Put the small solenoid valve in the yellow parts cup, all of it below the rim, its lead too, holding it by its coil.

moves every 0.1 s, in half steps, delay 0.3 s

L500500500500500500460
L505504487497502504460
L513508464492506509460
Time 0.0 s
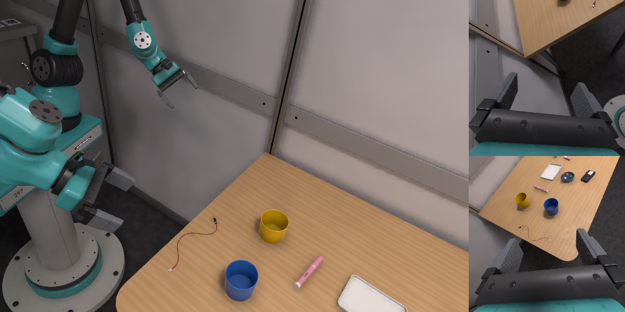C539 R460627363583556502499505400094 L476644500569563464428555457094

L522514439489512514460
L529520418488516520460
L532524411489516524460
L533526407489514524461
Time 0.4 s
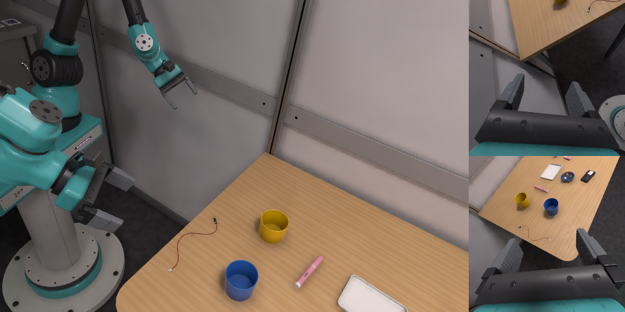C539 R460627363583556502499505400094 L479646492563565458423548458064

L532526409493512525500
L532526412495512524500
L531526414497510524500
L528526420502508523500
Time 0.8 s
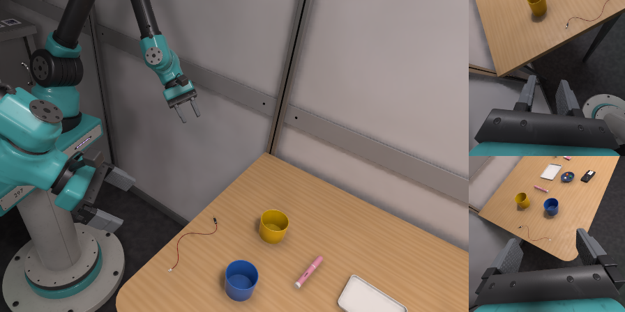C539 R460627363583556502499505400094 L485652473546571447412530464028

L530528420504506519500
L530532418506504520500
L533536417508502520500
L534540413513502519500
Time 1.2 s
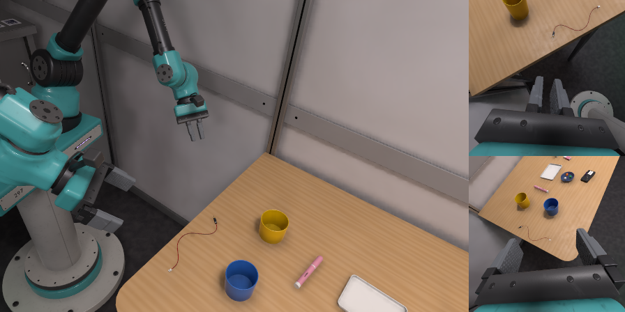C539 R460627363583556502499505400094 L493659453528579445405513470016

L534542413515500517500
L535544417516496513500
L534544419516496511500
L531542427516494509500
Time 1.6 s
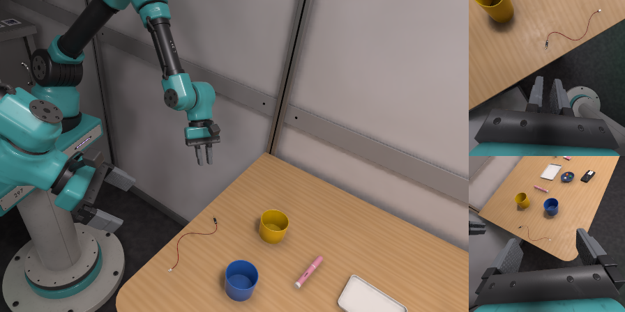C539 R460627363583556502499505400094 L499667436516586452404502472016

L527538436515492505500
L522528453512494502500
L515520466508496502500
L507510483504496499500
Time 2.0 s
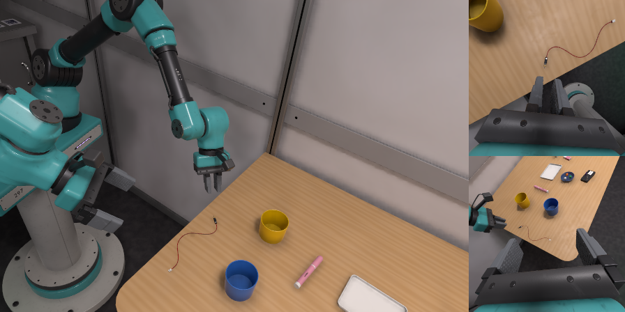C539 R460627363583556502499505400094 L506676420512593464405499468016

hold
L500500500500500500500
hold
hold
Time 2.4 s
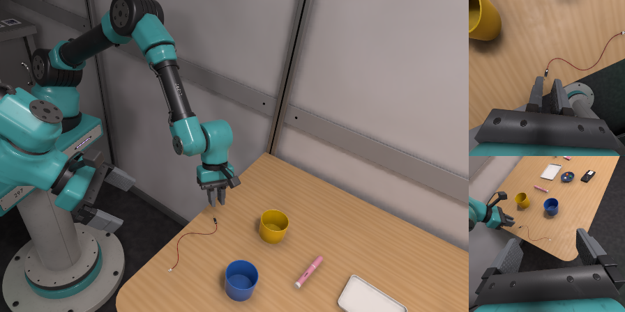C539 R460627363583556502499505400094 L508679416512594468406500465016

L503514496500502500500
L504528491500504500500
L503542484500508500500
L504544482500508500500
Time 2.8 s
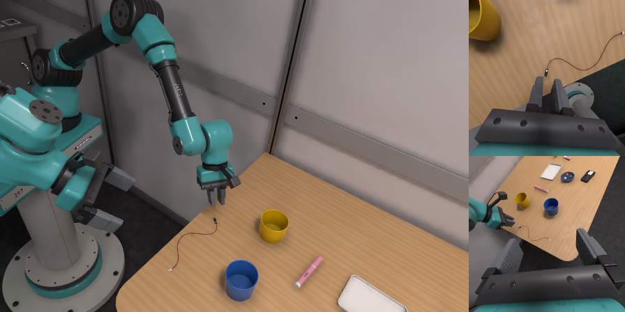C539 R460627363583556502499505400094 L508681415511594468406500466016

L503542484500506500500
L504534489500506500500
L502530492
L501526494
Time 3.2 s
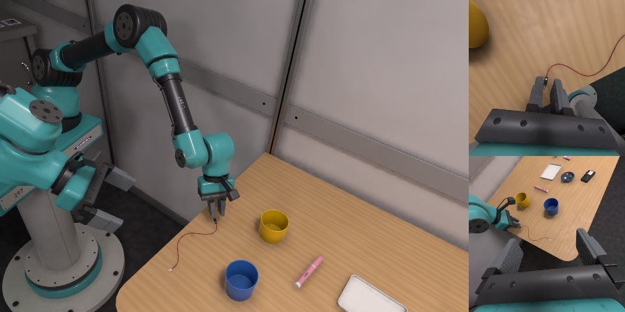C539 R460627363583556502499505400094 L509689412510594468404500471016

L501518496
L500514498
hold
L500504500
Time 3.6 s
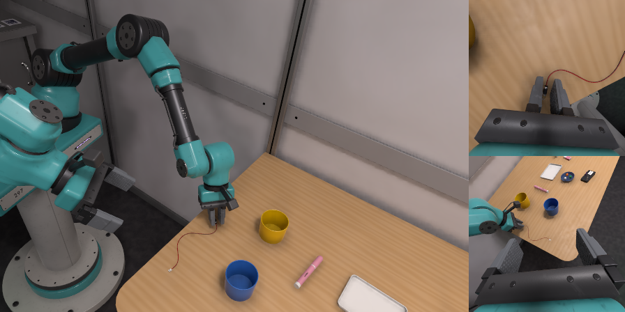C539 R460627363583556502499505400094 L509695411509594467404500473016

hold
hold
hold
hold
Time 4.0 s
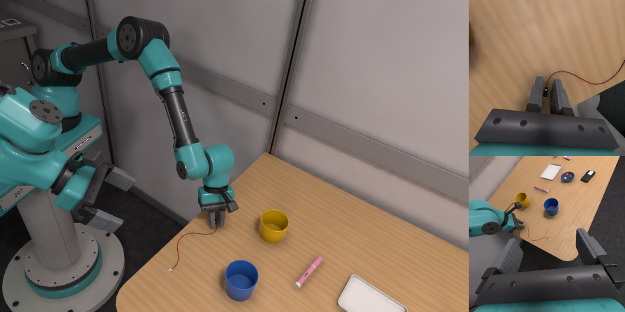C539 R460627363583556502499505400094 L509695411509594467404500472016

L500502500500500500497
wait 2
L500502500500500500497
hold
L500502500500500500497
hold
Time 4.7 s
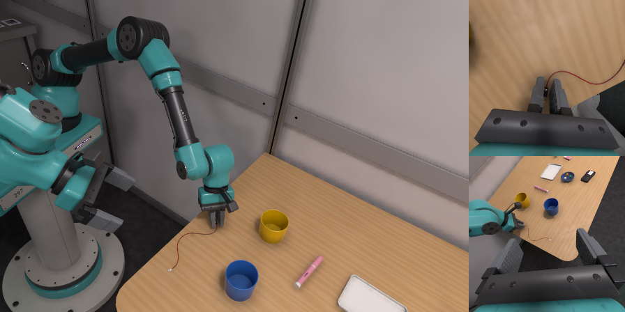C539 R460627363583556502499505400094 L509695411509594468404500472011

L500502500498500500497
hold
L500502500500500500500
L500496500500502498507
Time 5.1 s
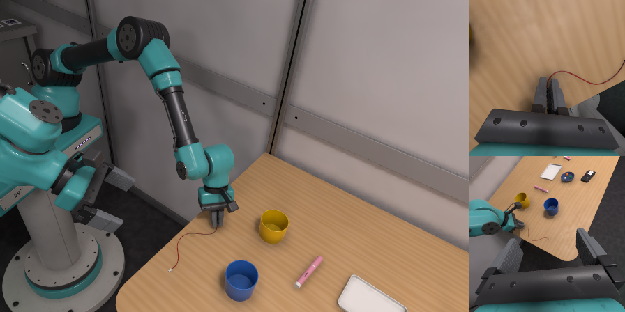C539 R460627363583556502499505400094 L509695411509594467404500472006

L500484500500504498500
L500474500501512494500
L500472498504526489500
L502470500505542483500
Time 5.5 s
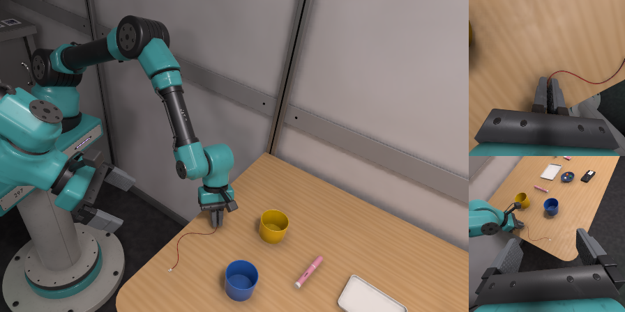C539 R460627363583556502499505400094 L509694411510594467403501474006

L502466500506554479500
L502462500509558477500
L500460500509560475500
L502460500509562475500
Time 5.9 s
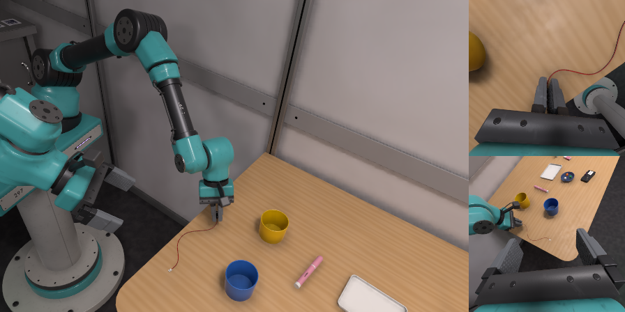C539 R460627363583556502499505400094 L509687411511594467401513503006

L502460500509562475500
L502460500511562476500
L502460500511562474500
L504460501511562474500
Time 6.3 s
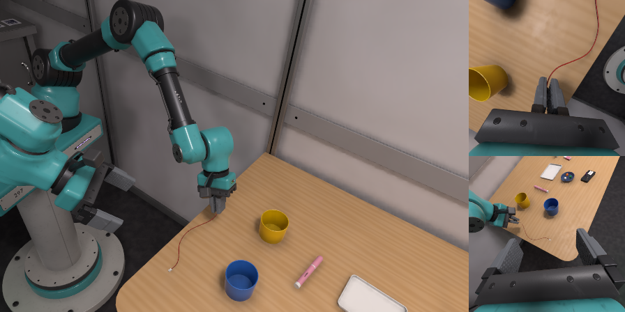C539 R460627363583556502499505400094 L510679411514594468417529548006

L504460501513562476500
L504462501513562476500
L506460501513562476500
L506460501515562476500
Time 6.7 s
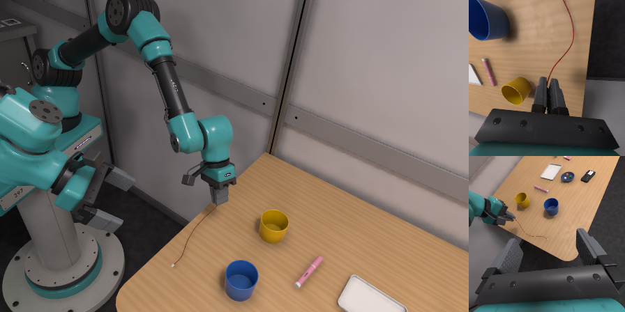C539 R460627363583556502499505400094 L510669411517593469460535585006

L504460501515562476500
L506460501515562476500
L508460502515562476500
L508462502515562476500
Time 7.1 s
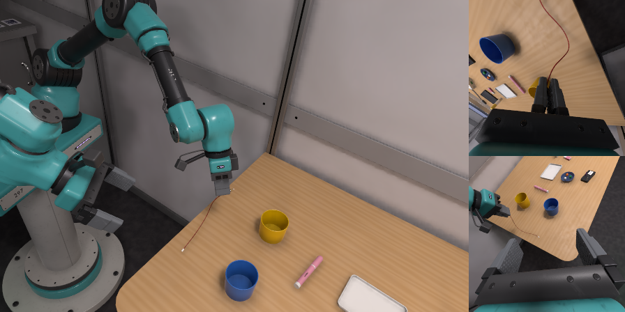C539 R460627363583556502499505400094 L511661411520593470504530595006

L508462502517560477500
L508462502517560477500
L510460502517562477500
L512462502519562477500
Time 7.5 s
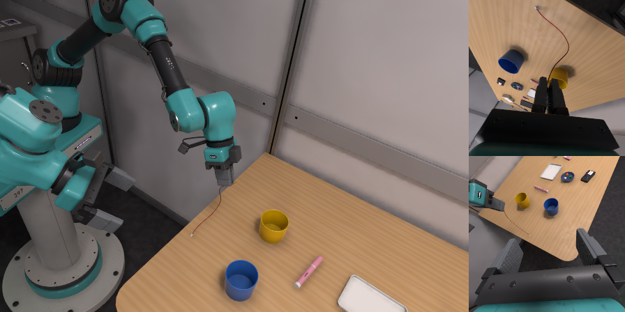C539 R460627363583556502499505400094 L513653411523593471550514585006

L512462500519562477500
L512464502518562479500
L514462503518562479500
L516462503520560480500
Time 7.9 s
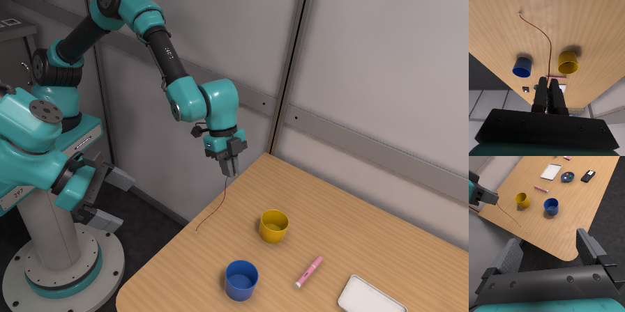C539 R460627363583556502499505400094 L515644412525593472584493553006

L518464504521560478500
L518466504521562478500
L520466504520562480500
L524466503522562480500
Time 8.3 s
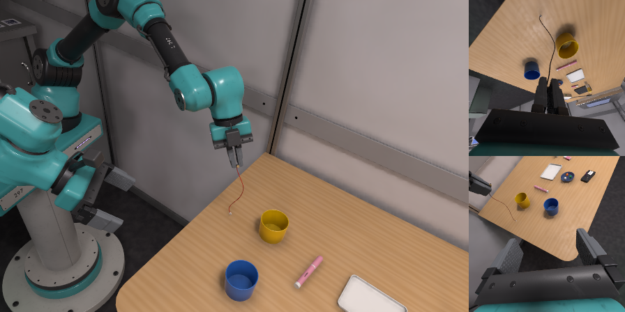C539 R460627363583556502499505400094 L519636412527593474596474508006

L526468505522562480500
L526472505522560480500
L529474506522560480500
L531476506524562482500
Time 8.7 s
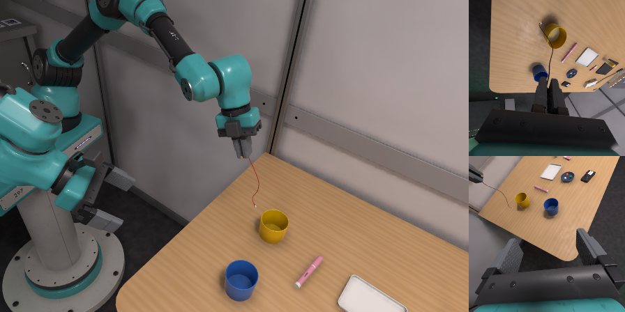C539 R460627363583556502499505400094 L524629413530592475583462459006

L533478507524562482500
L534482505524560482500
L537486507524560482500
L537490507522558482500
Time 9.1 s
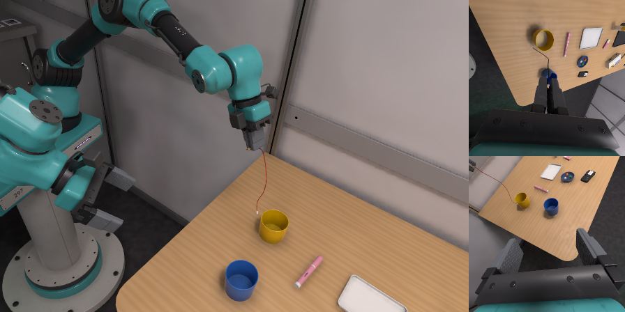C539 R460627363583556502499505400094 L531623415532592477544465418006

L535494507522556484500
L529494506521550486500
L527498505519544487500
L526500505516538489500
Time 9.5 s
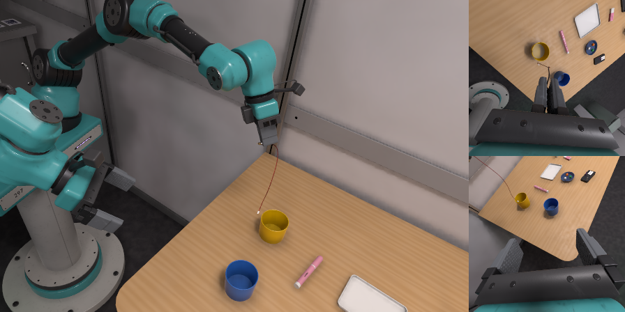C539 R460627363583556502499505400094 L538621416534592479506475403006

L524502505514534491500
L518502504512526492500
L514502503509522494500
L510502500507518495500
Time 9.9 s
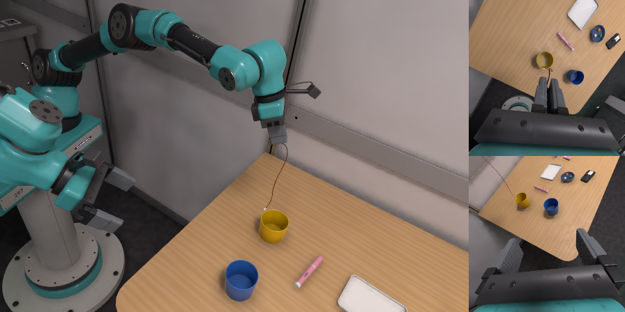C539 R460627363583556502499505400094 L543621417535592480475488404006

L510502502507514497500
L506500501504510499500
hold
hold
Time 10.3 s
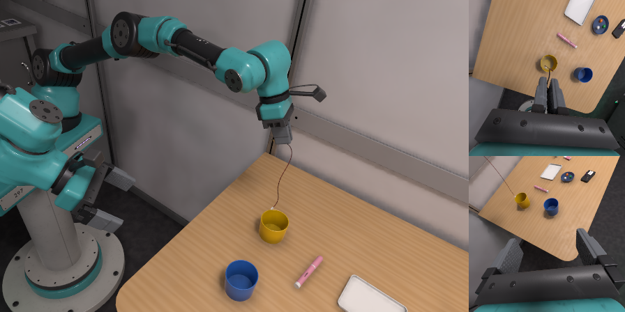C539 R460627363583556502499505400094 L546621418535592481462496408006

hold
hold
hold
hold
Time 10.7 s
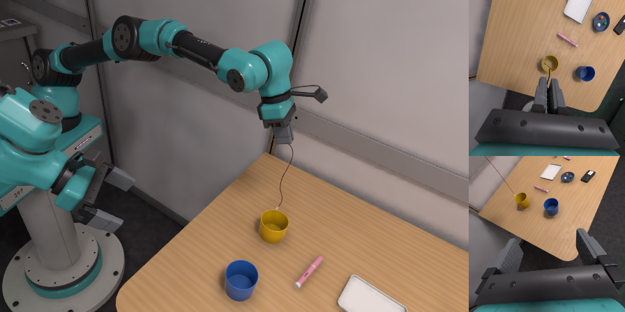C539 R460627363583556502499505400094 L546621418535592481460496409006

hold
hold
hold
L492510498
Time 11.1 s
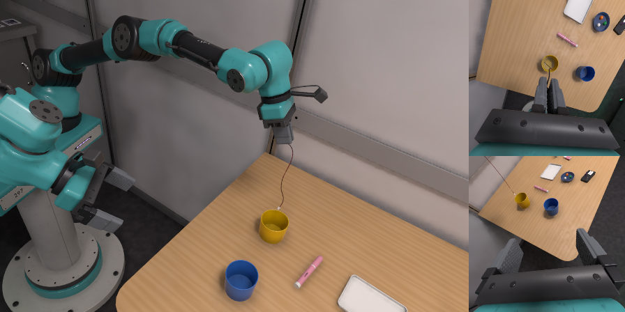C539 R460627363583556502499505400094 L546621418535592481460496408006

L482522496
L480536496
L484550497
L490560500
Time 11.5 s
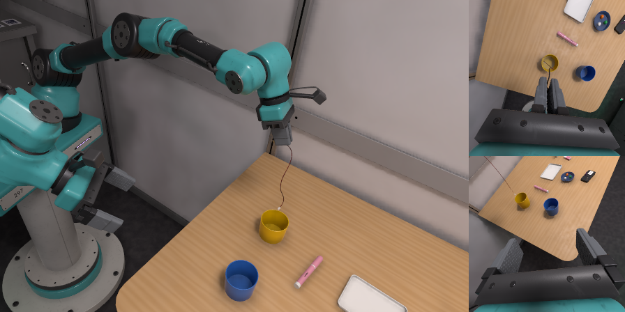C539 R460627363583556502499505400094 L545624418535592481460496408006

L496562499
L500564498
L501560496500498502500
L503558484498496502500
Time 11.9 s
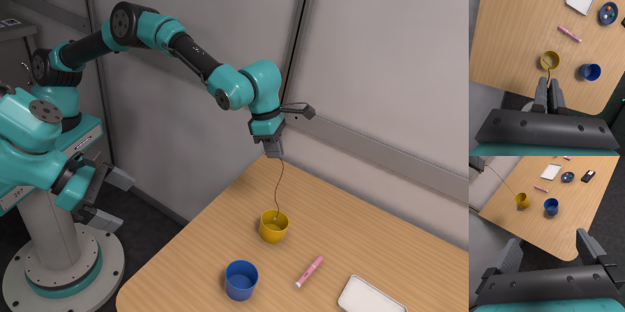C539 R460627363583556502499505400094 L542636417535592481460496408006

L503552472498494502500
L505548464498490502500
L506544460493486503500
L508540461491478504500
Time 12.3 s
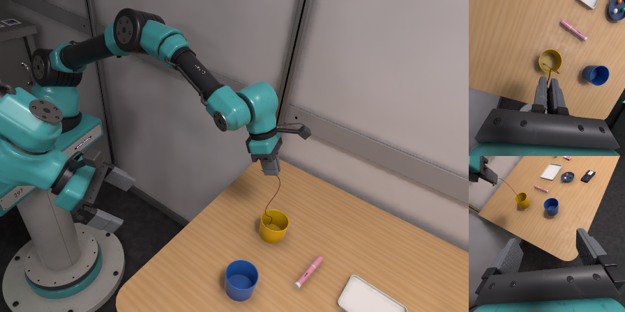C539 R460627363583556502499505400094 L543650413535592481463494407006

L509534465489470506500
L510528471484458509500
L510520480478450510500
L509516484476444509500
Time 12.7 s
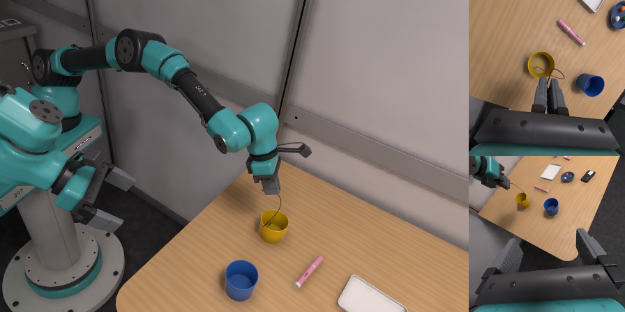C539 R460627363583556502499505400094 L544657406535592481478488403006

L507514487476440509500
L506512489475440511500
L506510489475440513500
L506508491475440513500
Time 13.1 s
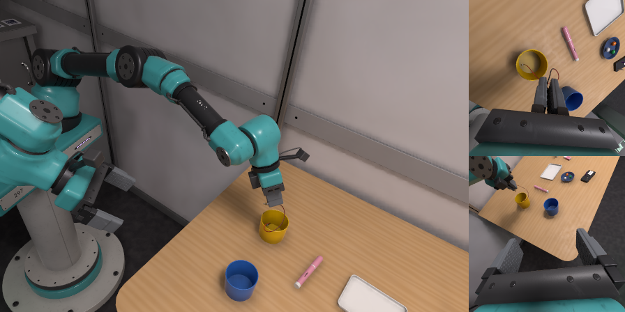C539 R460627363583556502499505400094 L546661402536591479521471407006

L504506491475438513500
L502504490473440511500
L502504490473440511500
L502502492473440513500
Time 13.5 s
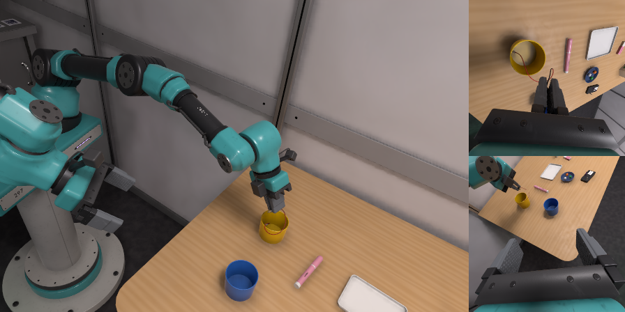C539 R460627363583556502499505400094 L547663400536591479562459433006

L500500492473440513500
L497498493473440513500
L498500491473440515500
L498500491473440515500
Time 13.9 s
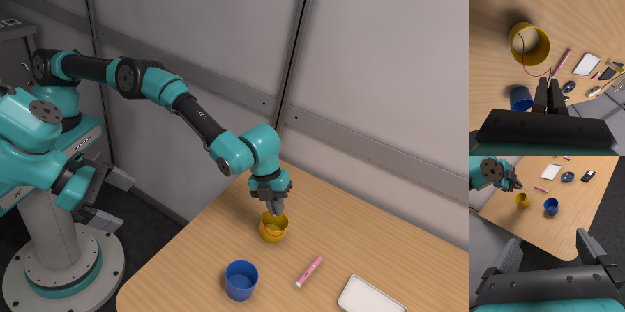C539 R460627363583556502499505400094 L547663398538589477589458483006

L497502493473440515500
L499500494473442515500
L499500494473440515500
L497500495475442515500
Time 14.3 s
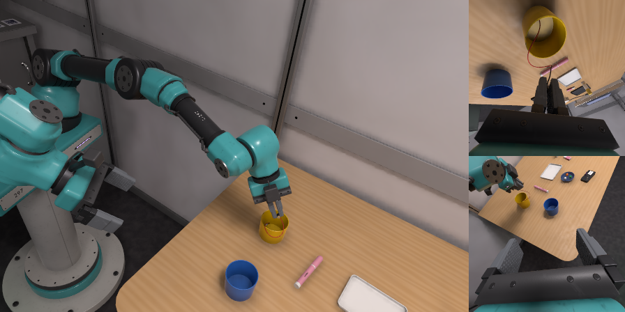C539 R460627363583556502499505400094 L547663396539589476590470533006

L499500496473442515500
L499500496473440515500
L496500499474440517500
L492500500474438519500
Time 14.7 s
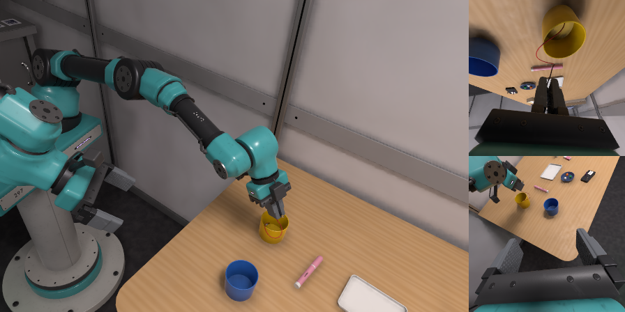C539 R460627363583556502499505400094 L547663395539589476571487569006

L487500504476440520500
L480500506478440518500
L478500508478440518500
L476498507478440518500
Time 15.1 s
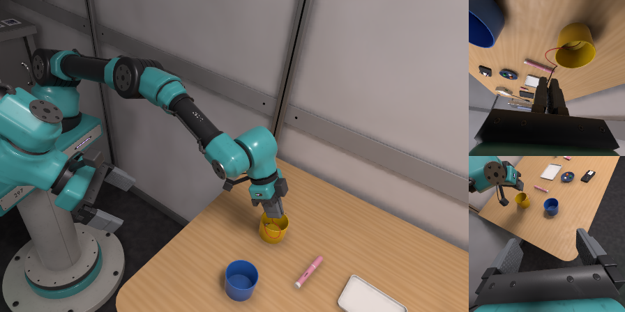C539 R460627363583556502499505400094 L545663395538589477534510594006

L474500509478438520500
L476500509478438518500
L480500508478438518500
L485500505478444516500
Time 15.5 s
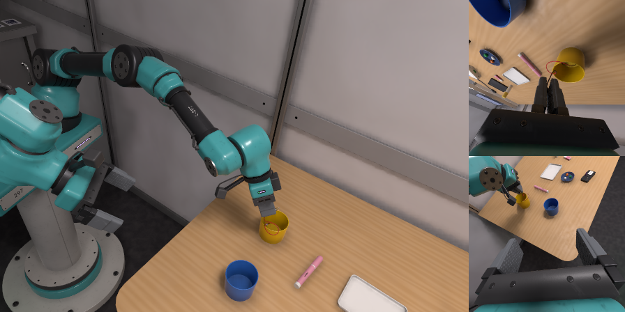C539 R460627363583556502499505400094 L540663397536591479487528595006

L491500502481446515500
L496502501486458509500
L500506502491470506500
L500502502493486503500
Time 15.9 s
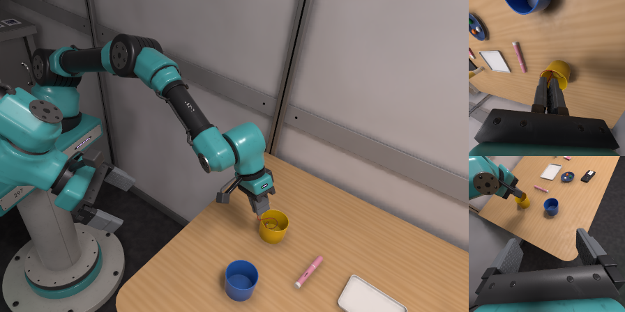C539 R460627363583556502499505400094 L536663398534592480445537575006

L500502500498496502500
hold
hold
hold
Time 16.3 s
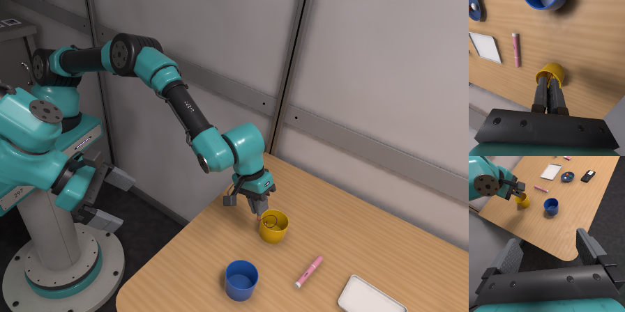C539 R460627363583556502499505400094 L536664398534592480434539564006

hold
hold
hold
hold
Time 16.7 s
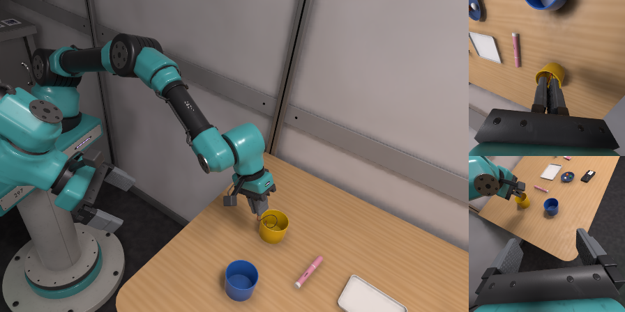C539 R460627363583556502499505400094 L536664398534592480434539564006

hold
hold
hold
hold
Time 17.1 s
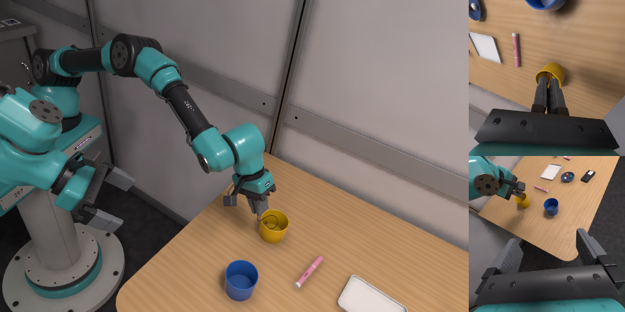C539 R460627363583556502499505400094 L536664398534592480434539564006

L500498502500498500500
L496494501496490501500
L491490502493482505500
L489490502491474506500
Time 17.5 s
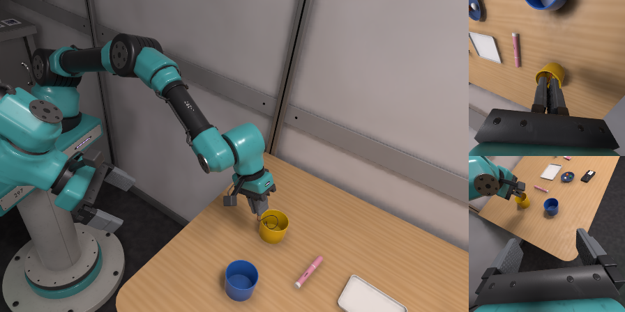C539 R460627363583556502499505400094 L536664398534592480433539564006

L491490502488464510500
L494492501484456511500
L498498500481448515500
L513506496481442515500
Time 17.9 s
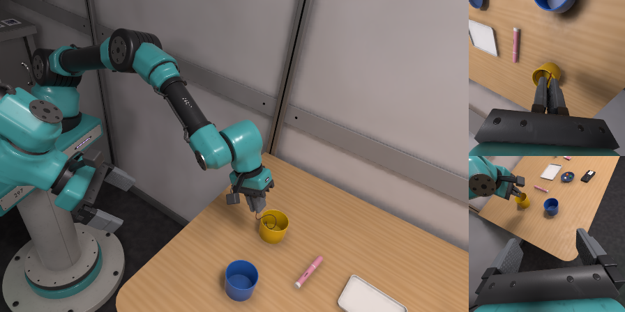C539 R460627363583556502499505400094 L534662399533592480421539547006

L528514493479440514500
L538518491479444512500
L545522491482446511500
L548524493479452504500
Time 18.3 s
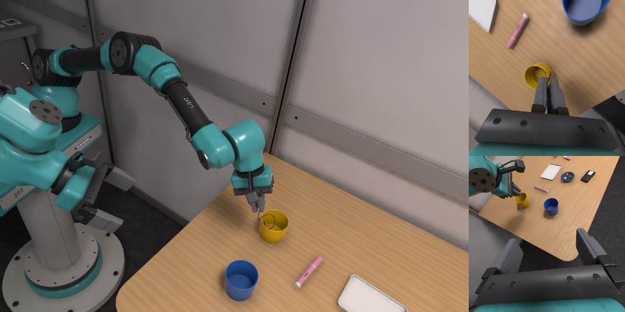C539 R460627363583556502499505400094 L537663398532593480406533504006

L554522496473458495500
L558516505474468489500
L556512513478480486500
L549510528486488489500
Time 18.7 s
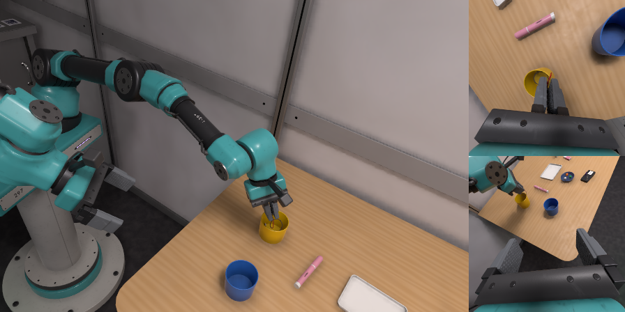C539 R460627363583556502499505400094 L547667397537590477411527464006

L539506538493494495500
L529504547498496502500
L522508551501496506500
L513520547505496507500
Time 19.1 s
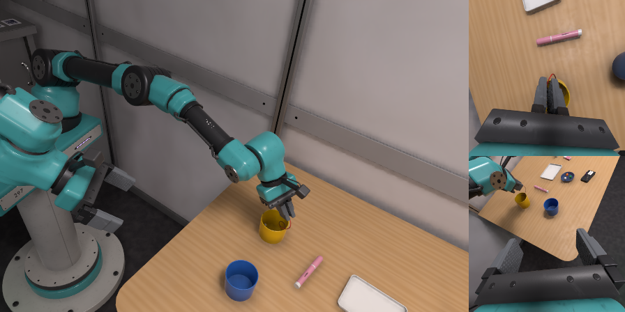C539 R460627363583556502499505400094 L558670402546584471417528451006

L503534535506498509500
L485534513508500512500
L468530496509500514500
L459518480507500514500
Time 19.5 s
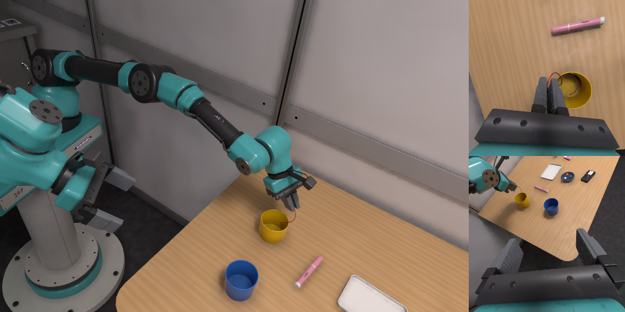C539 R460627363583556502499505400094 L561675412541588475417524450006

L460514474506500511500
L468514475505500507500
L477522481
L490532488
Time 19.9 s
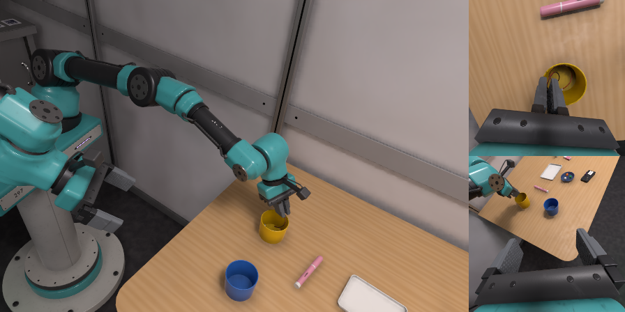C539 R460627363583556502499505400094 L553679409533592479415520451006

L501536494
L507536497
L509532498
L511528498498500498500
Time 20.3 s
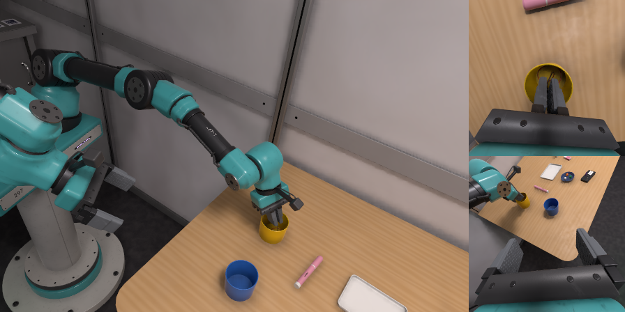C539 R460627363583556502499505400094 L551685406532593480415519451006

L511524498497500495500
L507514497
hold
hold
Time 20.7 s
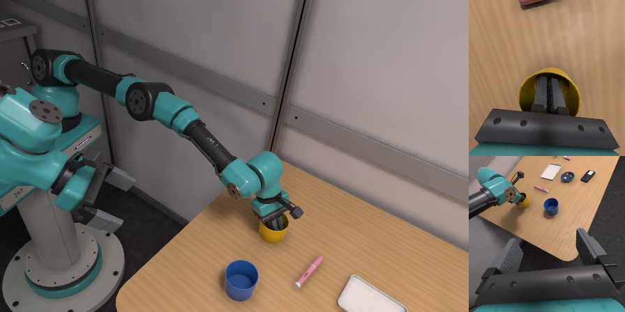C539 R460627363583556502499505400094 L553691406533592479415520451006

hold
L500500500500500500510
L500500500500500500507
hold
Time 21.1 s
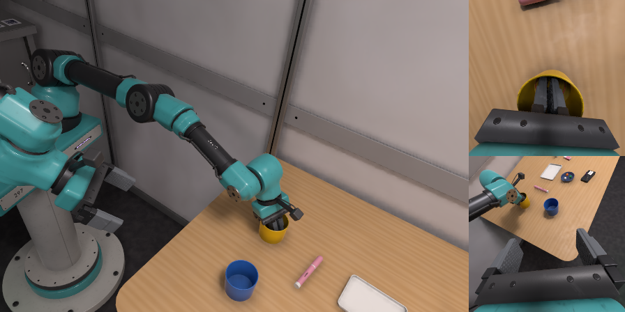C539 R460627363583556502499505400094 L553692405534592479415520451006

hold
hold
L498490502
L495476503500502500500
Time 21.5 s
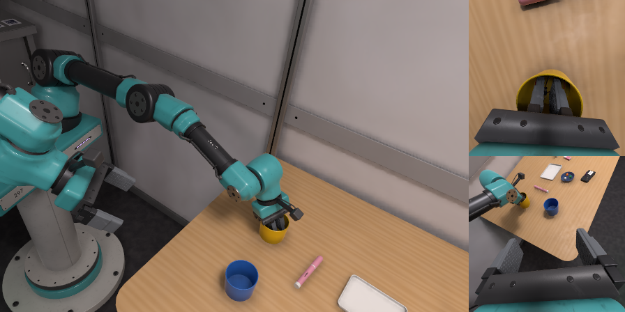C539 R460627363583556502499505400094 L553692405534592479415520451013

L493460505
L491450504502504500500
L489438506502506498500
L486432507502506498500
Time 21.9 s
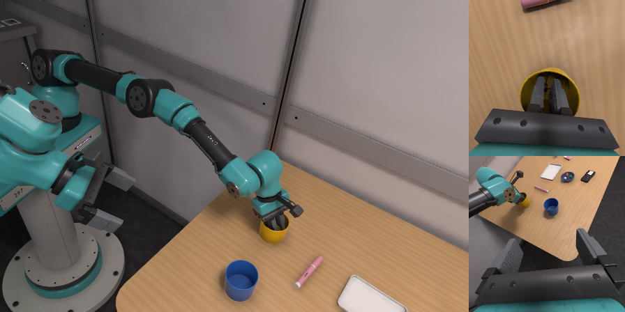C539 R460627363583556502499505400094 L552686406534592479415520452013

L484426507502508498500
L481424504504510499500
L480430500504510499500
L480444498502508498500
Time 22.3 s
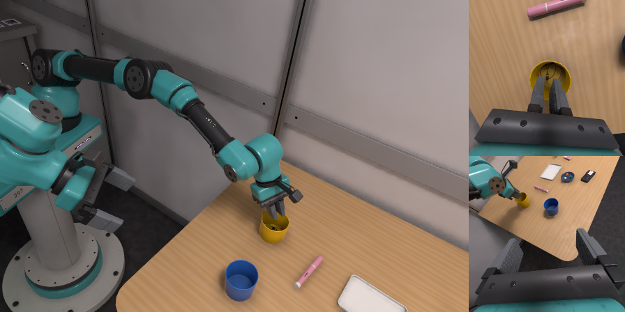C539 R460627363583556502499505400094 L549673407534592479413522456013

L482456496502506498500
L487466495502506498500
L493480496
hold
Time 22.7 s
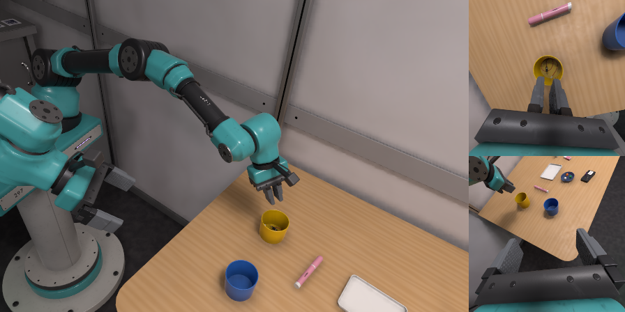C539 R460627363583556502499505400094 L545659407534592479410524463013

hold
hold
hold
hold
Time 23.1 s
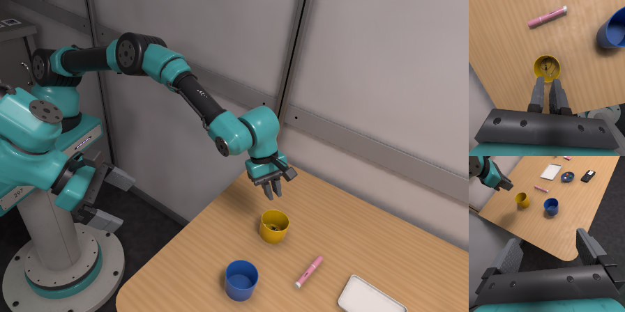C539 R460627363583556502499505400094 L544657406534592479410525464013

hold
hold
hold
hold
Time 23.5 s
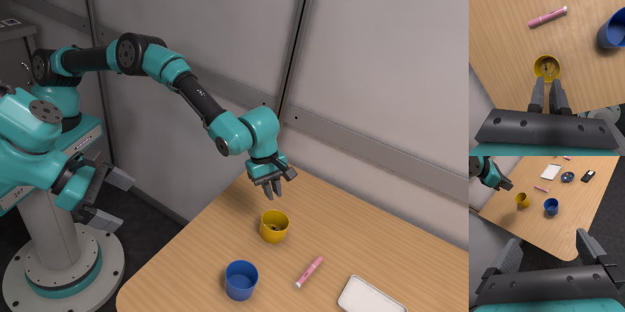C539 R460627363583556502499505400094 L544657406534592479410525464013

hold
hold
hold
hold
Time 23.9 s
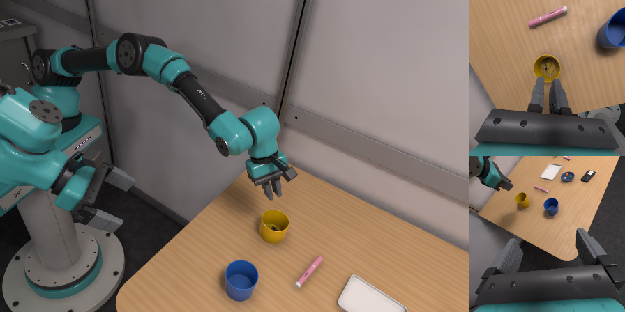C539 R460627363583556502499505400094 L544657406534592479410525464013

hold
hold
hold
hold
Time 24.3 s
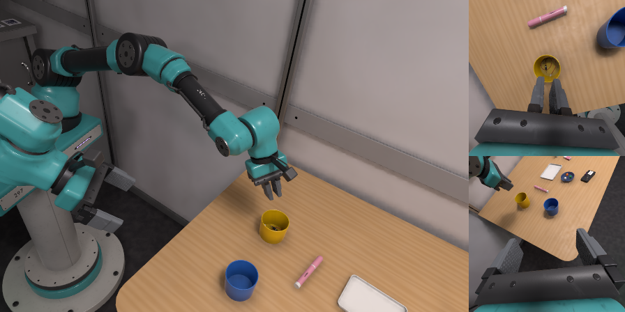C539 R460627363583556502499505400094 L544657406534592479410525464013

hold
hold
hold
hold
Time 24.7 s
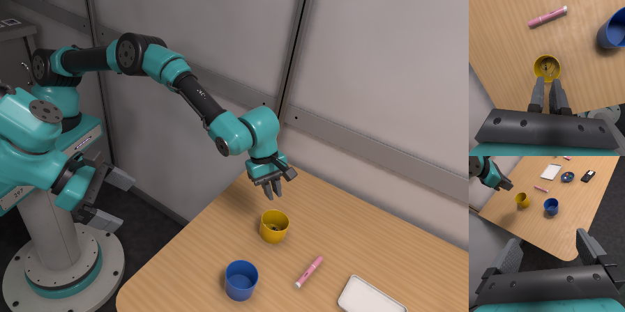C539 R460627363583556502499505400094 L544657406534592479410525464013

hold
hold
hold
hold
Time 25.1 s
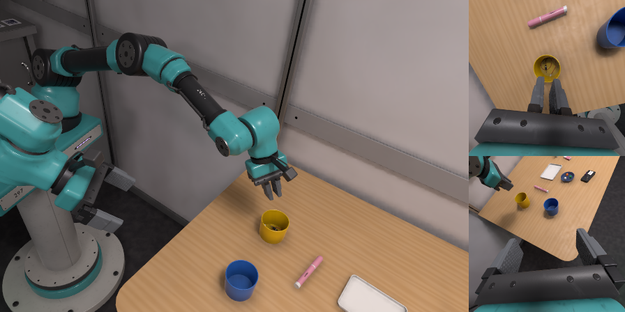C539 R460627363583556502499505400094 L544657406534592479410525464013

done
